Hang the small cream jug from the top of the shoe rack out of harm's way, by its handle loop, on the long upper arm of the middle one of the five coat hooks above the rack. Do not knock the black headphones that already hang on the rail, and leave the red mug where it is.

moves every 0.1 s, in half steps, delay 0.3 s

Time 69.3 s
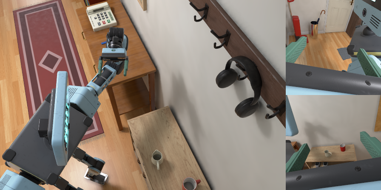C558 R398739269586514548549496413110e333806232 L454746435494523403400504507110e445808501

hold
R498494501 L498494501
R496478502e495480503 L496478502e504482498
R496460502499500498500e495462503 L496462502499500498500e504466496
R498452501e493452504 L498454501e503456496
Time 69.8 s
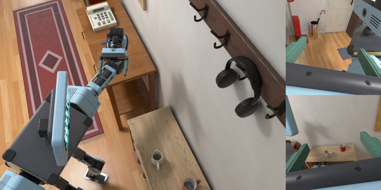C558 R398739269586514548549496413110e333806232 L454746435494523403400504507110e445808501

R500454500e493452504 L500454500e502454499
R502460499e493458504 L502460499e500460500
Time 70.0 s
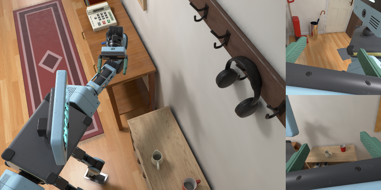C558 R398736269586514548549496413110e332804232 L454742435494523403400504507110e445806501

R504474498e499474503 L504474498e503474496
R505492497501500502500 L504492500501500502500e504492496
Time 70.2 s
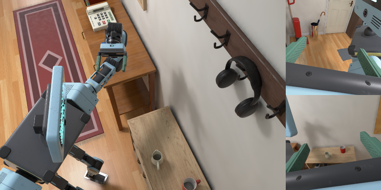C558 R398730269586514548549495413110e331798233 L453737435494523403400505507110e445801500

L504502500e502500499
hold
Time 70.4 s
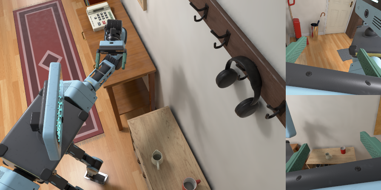C558 R398726269586514548549495413110e330793233 L454733435494523403400505507110e445796500

hold
hold
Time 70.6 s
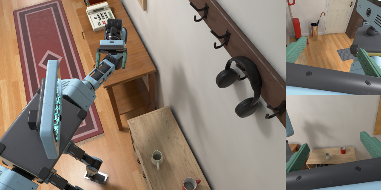C558 R398726269586514548549496413110e330792233 L454732435494523403400504507110e446795500

R500500500 L508506494500498500500
L520516486503496501500
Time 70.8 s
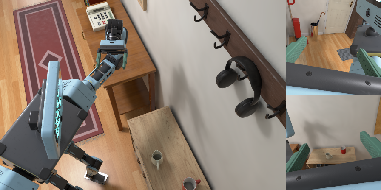C558 R399726269586514549549496413110e330792233 L454733435494523403400504507110e445795500

L535530476505494502500
L547542468508492503500
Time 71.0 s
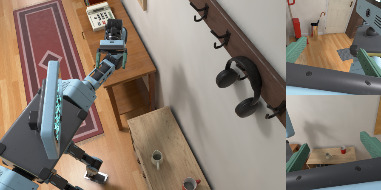C558 R398726269586514548549496413110e330792233 L454733435494523403400504507110e445795500

L559554457508490503500
L566564454510488502500
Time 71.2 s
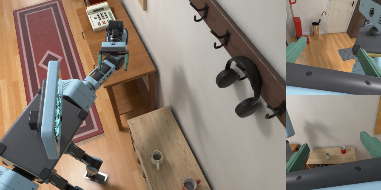C558 R398726269586514548549496413110e330792233 L457735433496524403400503505110e446796500

L566570454511488504500
L565572455511486504500
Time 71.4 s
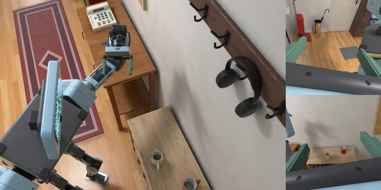C558 R398726269586514548549496413110e330792233 L463740428498527404400502502110e446797499

L563576455513486503500
L559578457513486503500
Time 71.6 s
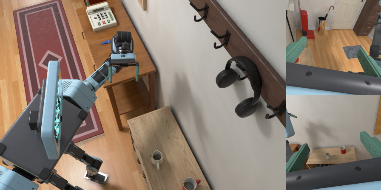C558 R398726269586514548549496413110e330792233 L468746424501530405400501499110e447800498

L556582459511486504500
L554586460511486504500
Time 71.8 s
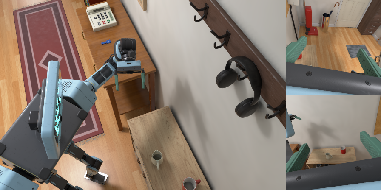C558 R398726269586514548549496413110e330792233 L477756418507535407400500493110e447802498

L551588463513484505500
L546588466513484505500
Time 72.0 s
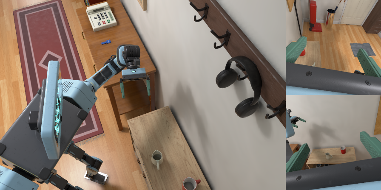C558 R398726269586514548549496413110e330792233 L483765413511540409401499488110e447804497

L542592468513486503500
L539596470513486503500
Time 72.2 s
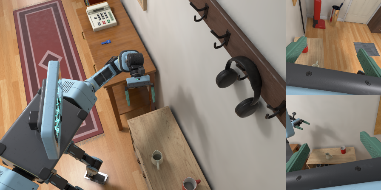C558 R398726269586514548549496413110e330792233 L488772410514543411401498484110e446806497

L533596472513484503500e496510497
L530598474513484503500e499514494
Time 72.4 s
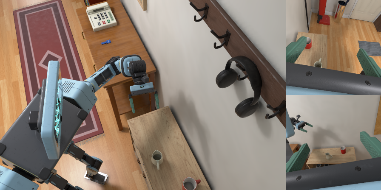C558 R398726269586514548549496413110e330792233 L494784405519549415403497477110e446806497

L526600476512486505500
L522604480512486505500
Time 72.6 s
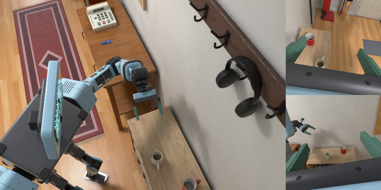C558 R398726269586514548549496413110e330792233 L498795401523553418404497472110e445807497

L516604483513484503500
L513604485513484503500
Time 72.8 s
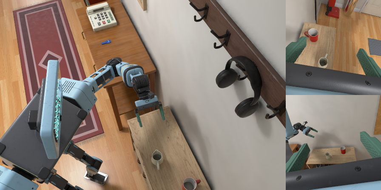C558 R398726269586514548549496413110e330792233 L500803399526556421405498468110e445809497

L509604487511486504500
L504604491511488504500
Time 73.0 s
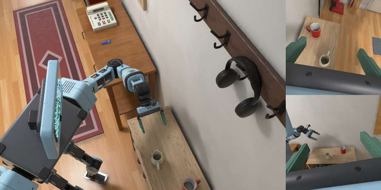C558 R398726269586514548549496413110e330792233 L503818396529561426408498461110e445811496

L501604493511490504500
L496604493508490503500
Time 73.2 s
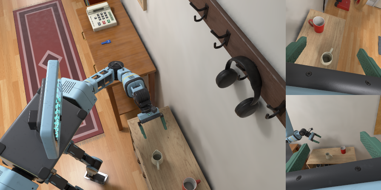C558 R398726269586514548549496413110e330792233 L504826395532564430410498457110e445814494

L492604493
L489602496503496501500
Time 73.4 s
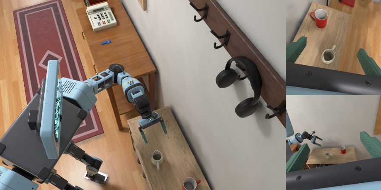C558 R398726269586514548549496413110e330792233 L505841393534568435412499452110e444819493

L487592497
L489578496
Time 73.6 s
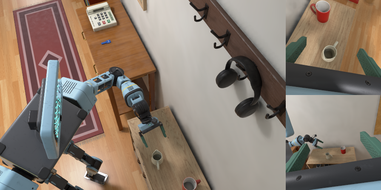C558 R398726269586514548549496413110e330792233 L504852392536570438414499449110e443824491

L493556499
L494534501
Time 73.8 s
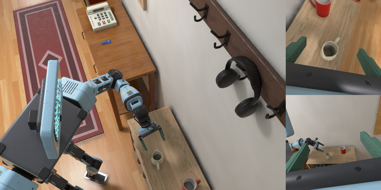C558 R398726269586514548549496413110e330792233 L503863392536570439414500449110e440829489

L496516502
hold
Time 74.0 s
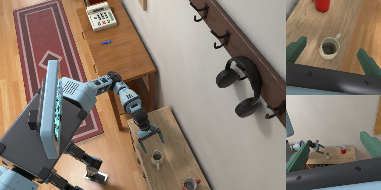C558 R398726269586514548549496413110e330792233 L502870392536570439414500449110e437833488

hold
hold
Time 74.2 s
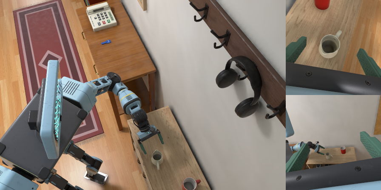C558 R398726269586514548549496413110e330792233 L501874392536570439414500448110e436834488

L503510496
L504524496
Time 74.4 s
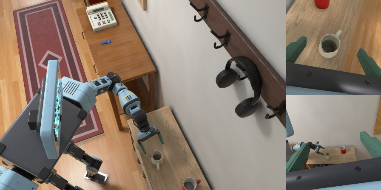C558 R398726269586514548549496413110e330792233 L501875392536570439414500448110e435834488

L508544494500498500500
L512558492
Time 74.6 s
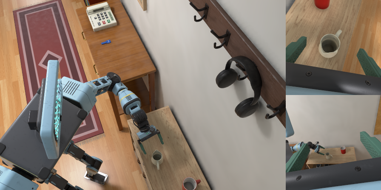C558 R398726269586514548549496413110e330792233 L501875392536570439414500448110e435834488

L513564487502498499500
L513562485
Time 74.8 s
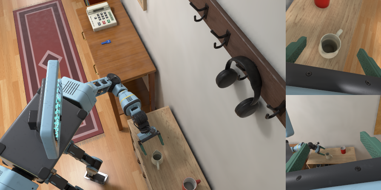C558 R398726269586514548549496413110e330792233 L502878391537570439414500448110e435836487

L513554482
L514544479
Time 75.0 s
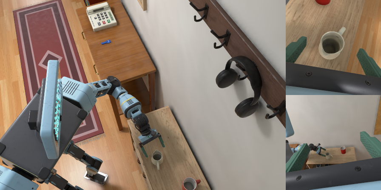C558 R398726269586514548549496413110e330792233 L503885390537571440415500448110e434839484

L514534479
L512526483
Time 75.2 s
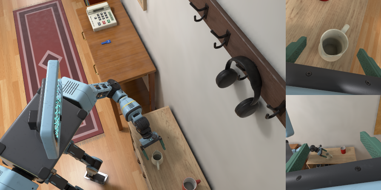C558 R398726269586514548549496413110e330792233 L504892388537571440415500448110e434843481

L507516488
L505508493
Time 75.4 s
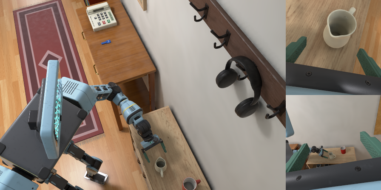C558 R398726269586514548549496413110e330792233 L506896386537571440415500448110e435845477

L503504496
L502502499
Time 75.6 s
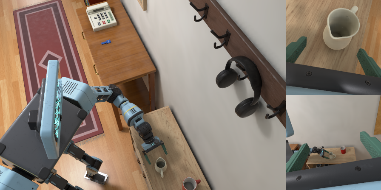C558 R398726269586514548549496413110e330792233 L507899384537571440415500448110e435847474

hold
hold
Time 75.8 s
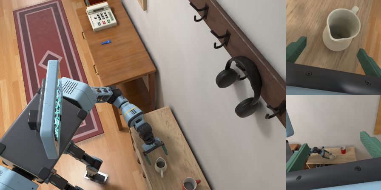C558 R398726269586514548549496413110e330792233 L507900383537571440415500448110e436848473

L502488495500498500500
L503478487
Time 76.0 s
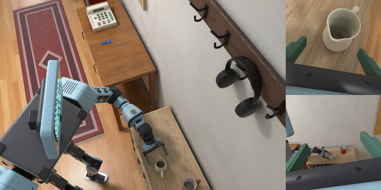C558 R398726269586514548549496413110e330792233 L508900383537571440415500448110e436848473

L506470477500496500500
L509468469
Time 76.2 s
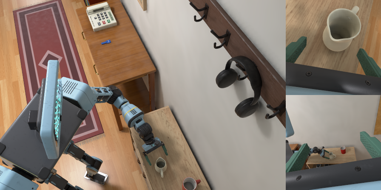C558 R398726269586514548549496413110e330792233 L508900383537571440415500447110e436848473

L513488467498498501500
L514514471
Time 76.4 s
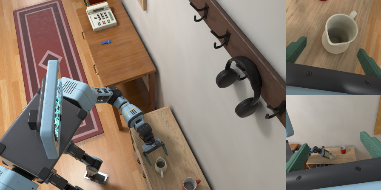C558 R398726269586514548549496413110e330792233 L508897381538571441416500446110e436848472

L514528475
L514526479
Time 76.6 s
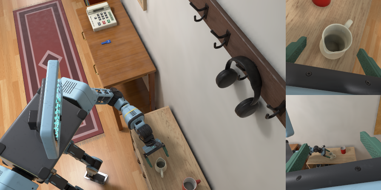C558 R398726269586514548549496413110e330792233 L509893378539571441416500445110e437849469

L511520486
L506512490
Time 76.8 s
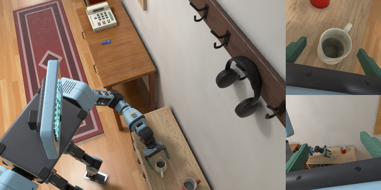C558 R398726269586514548549496413110e330792233 L511896374538571441416499445110e438851466

hold
hold
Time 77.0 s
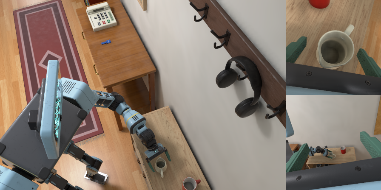C558 R398726269586514548549496413110e330792233 L512899372538571441416499445110e439852463

hold
L500500500500498500460
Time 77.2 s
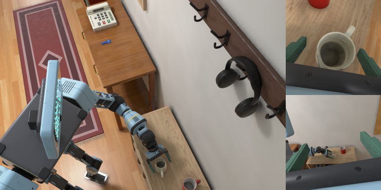C558 R398726269586514548549496413110e330792233 L513900371538571441416500445110e440852461

L500500500500500500460
L500500500500500500460
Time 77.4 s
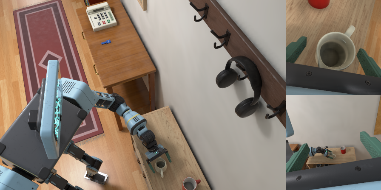C558 R398726269586514548549496413110e330792233 L513900371538571441416500445110e440853461

L501500502500500500460
L500500500500500500460
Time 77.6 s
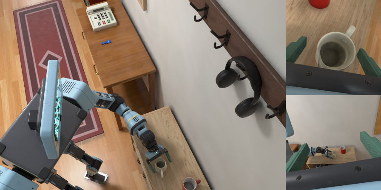C558 R398726269586514548549496413110e330792233 L513900371539571441417499445104e439853461

L500500500502500499460
L500500500500500500490
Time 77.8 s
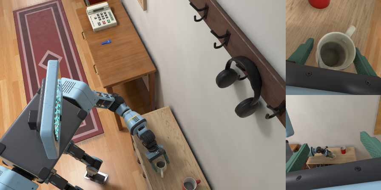C558 R398726269586514548549496413110e330792233 L513900371539571441417500445075e439853461

L500500500500500500490
L500496500500500500490
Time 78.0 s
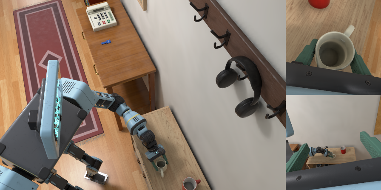C558 R398726269586514548549496413110e330792233 L513900371539571441416500445065e439853461

L497486499
L496470497
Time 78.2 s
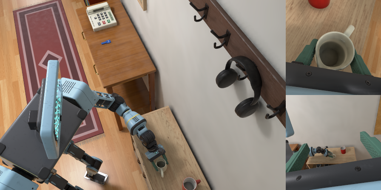C558 R398726269586514548549496413110e330792233 L513900371539571441416500445065e439853461

L492454497
L491442496
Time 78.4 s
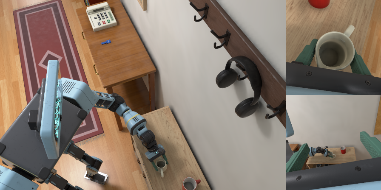C558 R398726269586514548549496413110e330792233 L513899371539571441416500445065e439853461

L489440496
L492448497
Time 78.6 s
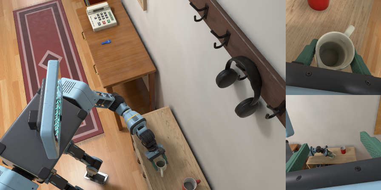C558 R398726269586514548549496413110e330792233 L512897371539571441416500445065e440852462

L495464498
L496480497
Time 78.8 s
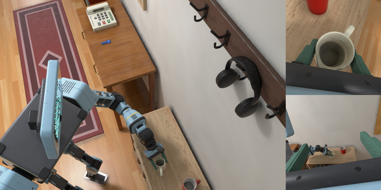C558 R398726269586514548549496413110e330792233 L511889371539571441417500445065e440851463

L499492498
hold
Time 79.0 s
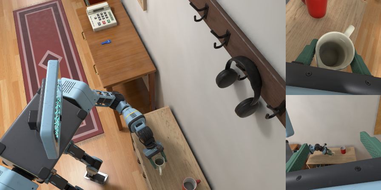C558 R398726269586514548549496413110e330792233 L510884371539571441417500445065e441850464

hold
hold
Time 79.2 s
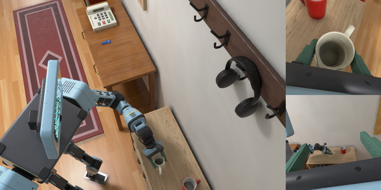C558 R398726269586514548549496413110e330792233 L510882370539571441417500445065e441850464

L499486503
L498472505
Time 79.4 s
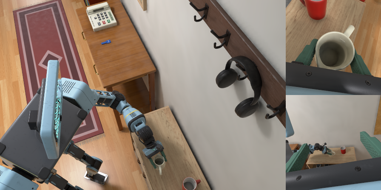C558 R398726269586514548549496413110e330792233 L510882370539571441417500445065e441850464

L500450509
L500430513497500499500
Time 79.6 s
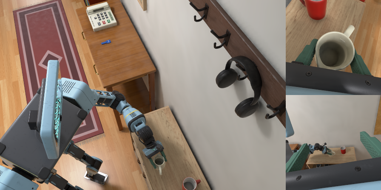C558 R398726269586514548549496413110e330792233 L510882370539571441416500445065e441850464

L502410517496498500500
L501402520494498501500
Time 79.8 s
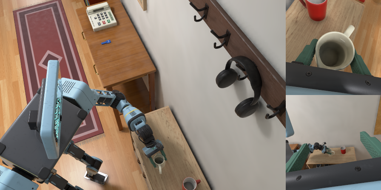C558 R398726269586514548549496413110e330792233 L510878371539571441416500445065e442849465

L502396521489496501500
L501394520485494501500
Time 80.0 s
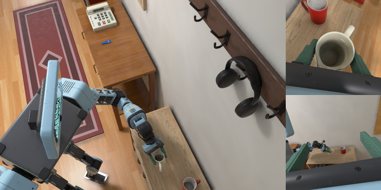C558 R398726269586514548549496413110e330792233 L510872372539570440417500445065e443847467

L501394520482492500500
L501392520478490500500
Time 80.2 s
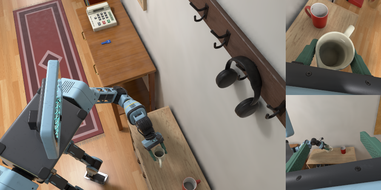C558 R398726269586514548549496413110e330792233 L510858375540568439417497444065e446844469

L501392520476490501500
L502394521478490500500
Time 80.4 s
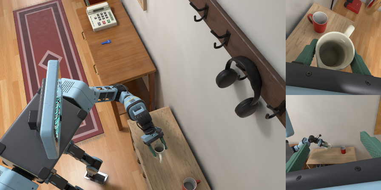C558 R398726269586514548549496413110e330792233 L510847377541565436419494442065e447841472

L502394521478490500500
L502392521476490501500
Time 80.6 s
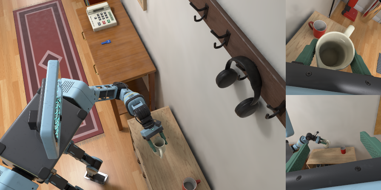C558 R398726269586514548549496413110e330792233 L510838379543560433421490440065e448839474

L502392521476490501500
L501394520478490500500
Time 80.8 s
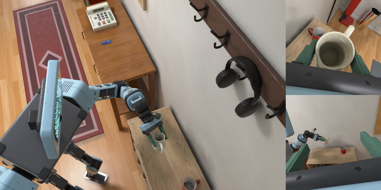C558 R398726269586514548549496413110e330792233 L511823382546553429424483438065e449836475

L503392519478490500500
L504392521476488501500
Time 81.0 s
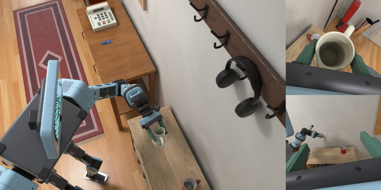C558 R398726269586514549549496413110e330792233 L511814384548549427426478437065e451834476

L504392521475488499500
L503392519475490499500
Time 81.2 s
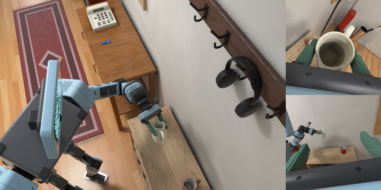C558 R398726269586514548549496413110e330792233 L511800387551541425429471436065e453832476

L504392518476490501500
L506392517478490500500
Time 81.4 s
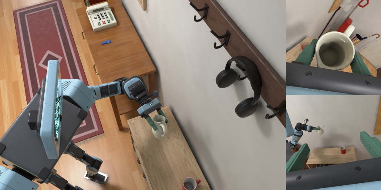C558 R398726269586514548549496413110e330792233 L512788389555534424432465436065e456829475

L506392517478490500500
L505390515476490501500
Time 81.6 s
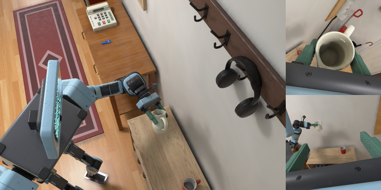C558 R398726269586514548549496413110e330792233 L512776391558527423434459437065e460825474

L505390515475488499500
L506390513475488499500
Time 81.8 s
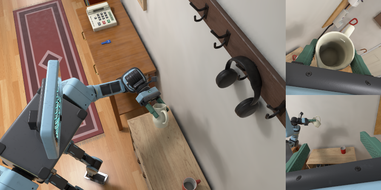C558 R398726269586514548549496413110e330792233 L513764393560521423437454438065e464820473

L508390512475490499500
L510390511476490501500
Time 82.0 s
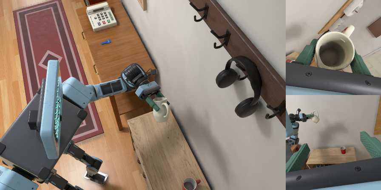C558 R398726269586514548549496413110e330792233 L513752395563515424440448440065e468814471

L509392509476490501500e533440459
L510390506475490499500
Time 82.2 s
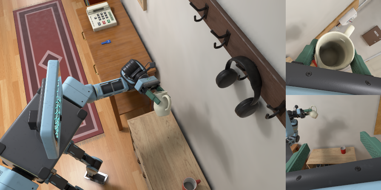C558 R398726269586514548549496413110e330792233 L514743396566509426442444441065e472808468

L511390504477490498500
L511390504477490498500
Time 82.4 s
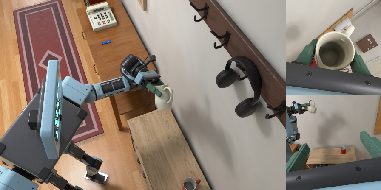C558 R399726269586514548549496413110e330792233 L515728397569502428445437445065e475801465

L512392501476490501500
L514392497476490501500
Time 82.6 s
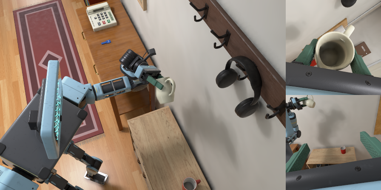C558 R399726269586514548549496413110e330792233 L517716397572496431447432449065e479794460

L515392495475488499500
L517392494475488499500
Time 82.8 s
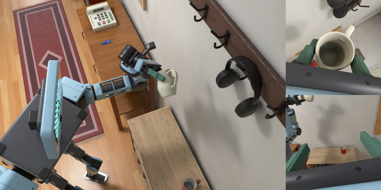C558 R398726269586514548549496413110e330792233 L518707398574492433448429452065e481786455

L516394492478490500500
L517394489479492499500
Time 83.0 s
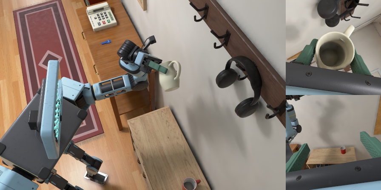C558 R398726269586514548549496413110e330792233 L519696397576487437451425456065e482778450

L519394484479492499500
L520398481482492500500
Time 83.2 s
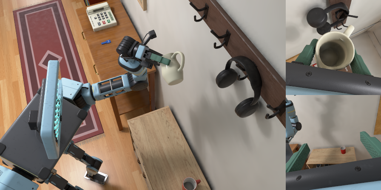C558 R399726269586514548549496413110e330792233 L522681396580480443453420462065e482769445

L518410482488494499500
L514424484493496499500
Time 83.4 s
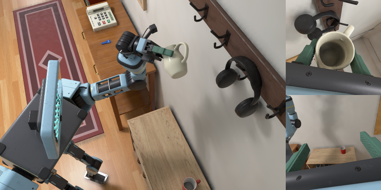C558 R398726269586514548549496413110e330792233 L523672395581477446454418465065e481760440

L513446489
L509468491
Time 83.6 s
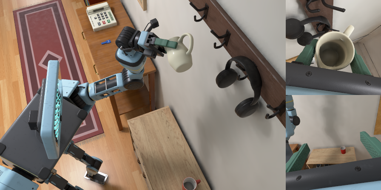C558 R399726269586514548549496413110e330792233 L526658392583474451456415470065e478751434

L506486495499500498500
hold
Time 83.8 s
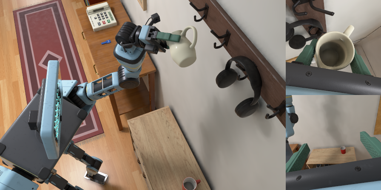C558 R398726269586514548549496413110e330792233 L527651390584473452456415471065e474743430

L501500502
hold
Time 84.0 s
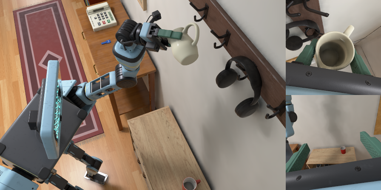C558 R398726269586514548549496413110e330792233 L528648390584473452456415471065e471739428

hold
hold
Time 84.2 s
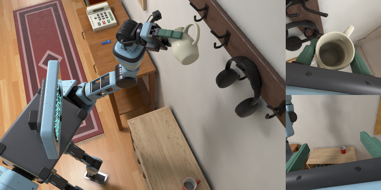C558 R398726269586514548549496413110e330792233 L528648390584473452456415471065e471739428

L508500503
L516502505
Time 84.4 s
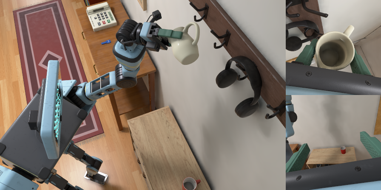C558 R398726269586514548549496413110e330792233 L528648390583473452456415471065e471739428

L528506511
L539510516497498499500
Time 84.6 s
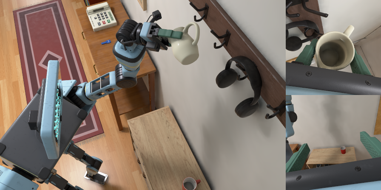C558 R398726269586514548549496413110e330792233 L528648390583473452456415471065e471739428

L546512517
L544514516500498500500
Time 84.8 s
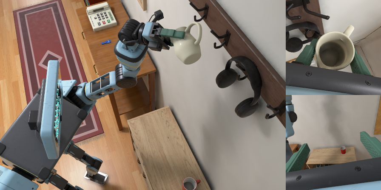C558 R398726269586514548549496413110e330792233 L530648390583473452456415471065e471739428

L536518514500500504500
L528522511497502508500
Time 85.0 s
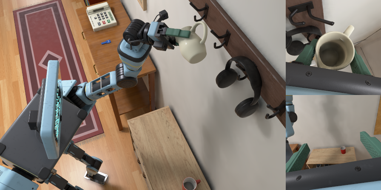C558 R398726269586514548549496413110e330792233 L535650392584472453456415472065e471740429

L522524509498504510500
L520526508498504510500
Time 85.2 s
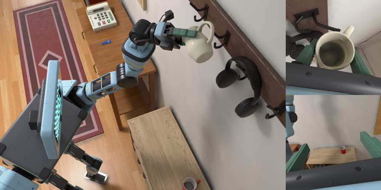C558 R399726269586514548549496413110e330792233 L540652394584473453457415471065e472740429

L514524506499504507500
L510522506500504504500
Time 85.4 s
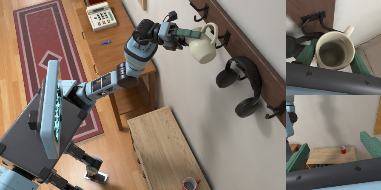C558 R398726269586514548549496413110e330792233 L543654395585475453459413472065e472741430

L507518505
L505518502501502502500
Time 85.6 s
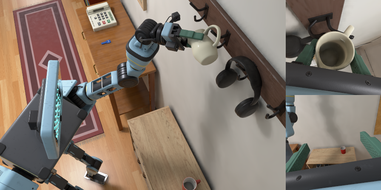C558 R398726269586514548549496413110e330792233 L544657396585478452462412473065e473741431

L507520501
L505516502498502501500
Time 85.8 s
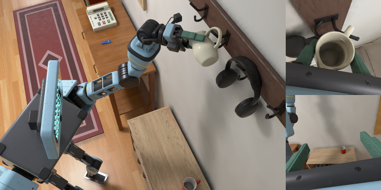C558 R398726269586514548549496413110e330792233 L546660397584480450463411474065e473743432

L505512502498502501500
L503508501
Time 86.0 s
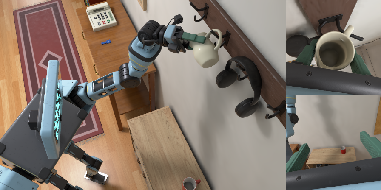C558 R398726269586514548549496413110e330792233 L547662397584481449464411473065e474745432

hold
hold
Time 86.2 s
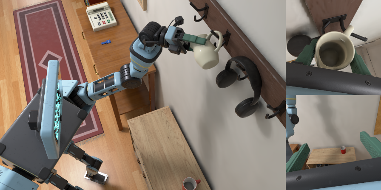C558 R398726269586514548549496413110e330792233 L547664397584481449464410474065e475747433

L500498500500500500500
hold
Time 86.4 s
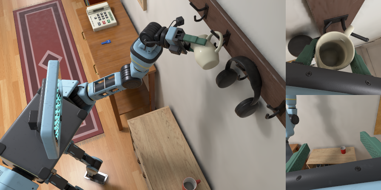C558 R399726269586514548549496413110e330792233 L548664397584480449463411474065e476747433

hold
L497498499
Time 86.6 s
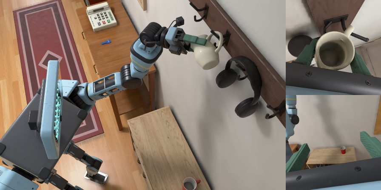C558 R398726269586514548549496413110e330792233 L548664397584480449463411474065e476748433

L497500499500500500538
hold
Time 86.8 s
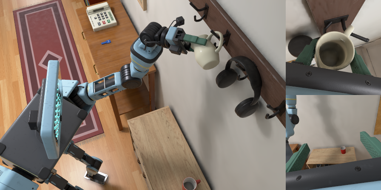C558 R398726269586514548549496413110e330792233 L548664397584481449463411474065e476747433

hold
L500500500
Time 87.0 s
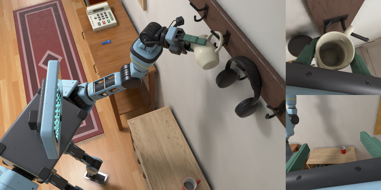C558 R398726269586514548549496413110e330792233 L548664397584481449463411474065e476747433

hold
hold
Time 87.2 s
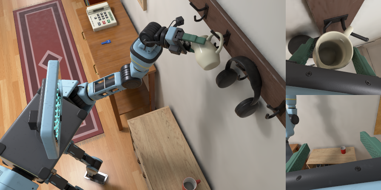C558 R398726269586514548549496413110e330792233 L547664397584481449463411474086e476747433

hold
L496502502
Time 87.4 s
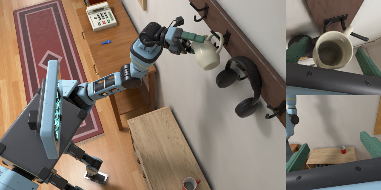C558 R398726269586514548549496413110e330792233 L547664397584481449463411474103e476747433

L489506505
L481508512501500502500
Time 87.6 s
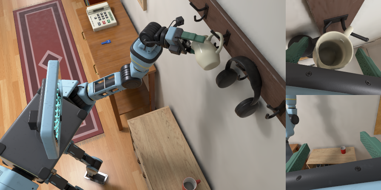C558 R398726269586514548549496413110e330792233 L547664397584481449463411474103e476747433

L473508518
L462508523
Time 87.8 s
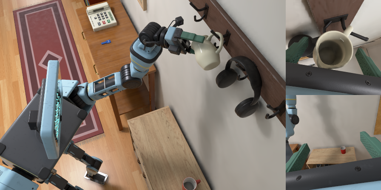C558 R398726269586514548549496413110e330792233 L547664397584481449463411474103e476748433

L454510525
L447514524
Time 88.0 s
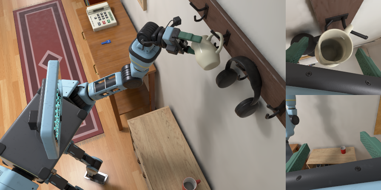C558 R398726269586514548549496413110e330792233 L544665399584481449464411474103e477749435

L440518519
L434522515
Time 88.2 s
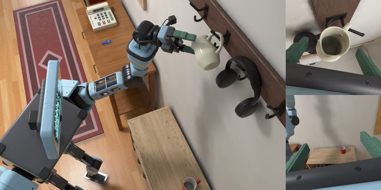C558 R398726269586514548549496413110e330792233 L540666402584481449464410474103e477751437

L428524511500502500507
L430524508
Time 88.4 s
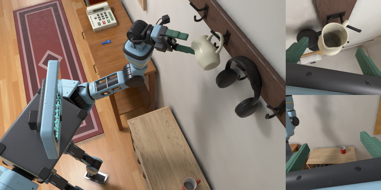C558 R398726269586514548549496413110e330792233 L534668404584481449464410474103e478754440

L438522506
L453516505
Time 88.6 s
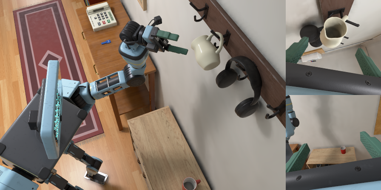C558 R398726269586514548549496413110e330792233 L526670406584481449464410474103e479757443

L470510503
L487504500
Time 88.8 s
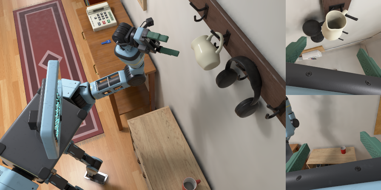C558 R398726269586514548549496413110e330792233 L519673407584481449464411474110e479760446

hold
L499500498
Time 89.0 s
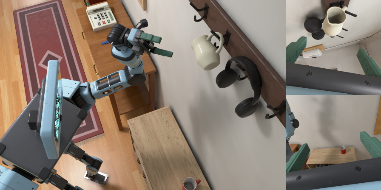C558 R398726269586514548549496413110e330792233 L515674408584481449464410474110e479761447

hold
L500500500
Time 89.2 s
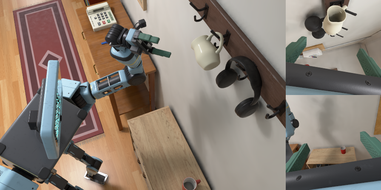C558 R398726269586514548549496413110e330792233 L513675408584481449464410474110e479761448

hold
hold
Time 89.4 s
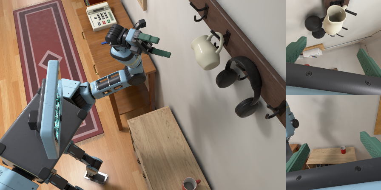C558 R398726269586514548549496413110e330792233 L513675408584481448464410474110e479761448

hold
hold
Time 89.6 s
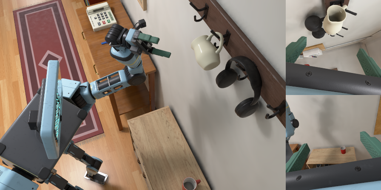C558 R398726269586514548549496413110e330792233 L513675408584481448464410474110e479761447

hold
hold
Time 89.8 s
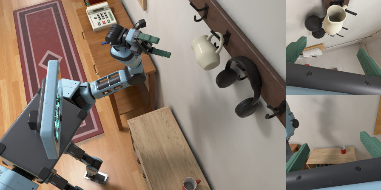C558 R398726269586514548549496413110e330792233 L513675408583481448464410474110e479761448

hold
hold
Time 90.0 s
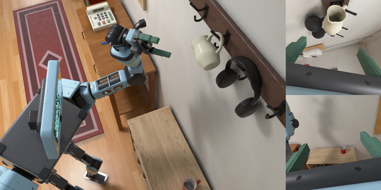C558 R398726269586514548549496413110e330792233 L513675408583481448464410474110e479761448

hold
hold
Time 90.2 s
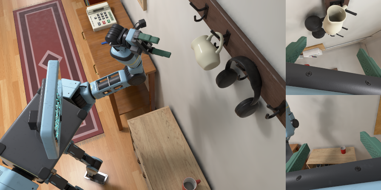C558 R398726269586514548549496413110e330792233 L513675408583481448464410474110e479761448

hold
hold
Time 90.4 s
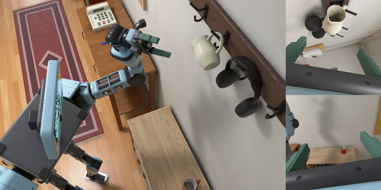C558 R398726269586514548549496413110e330792233 L513675408584481448464410474110e479761448

hold
hold
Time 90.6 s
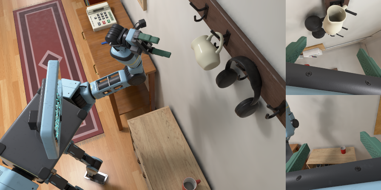C558 R398726269586514548549496413110e330792233 L513675408584481448464410474110e479761448

done
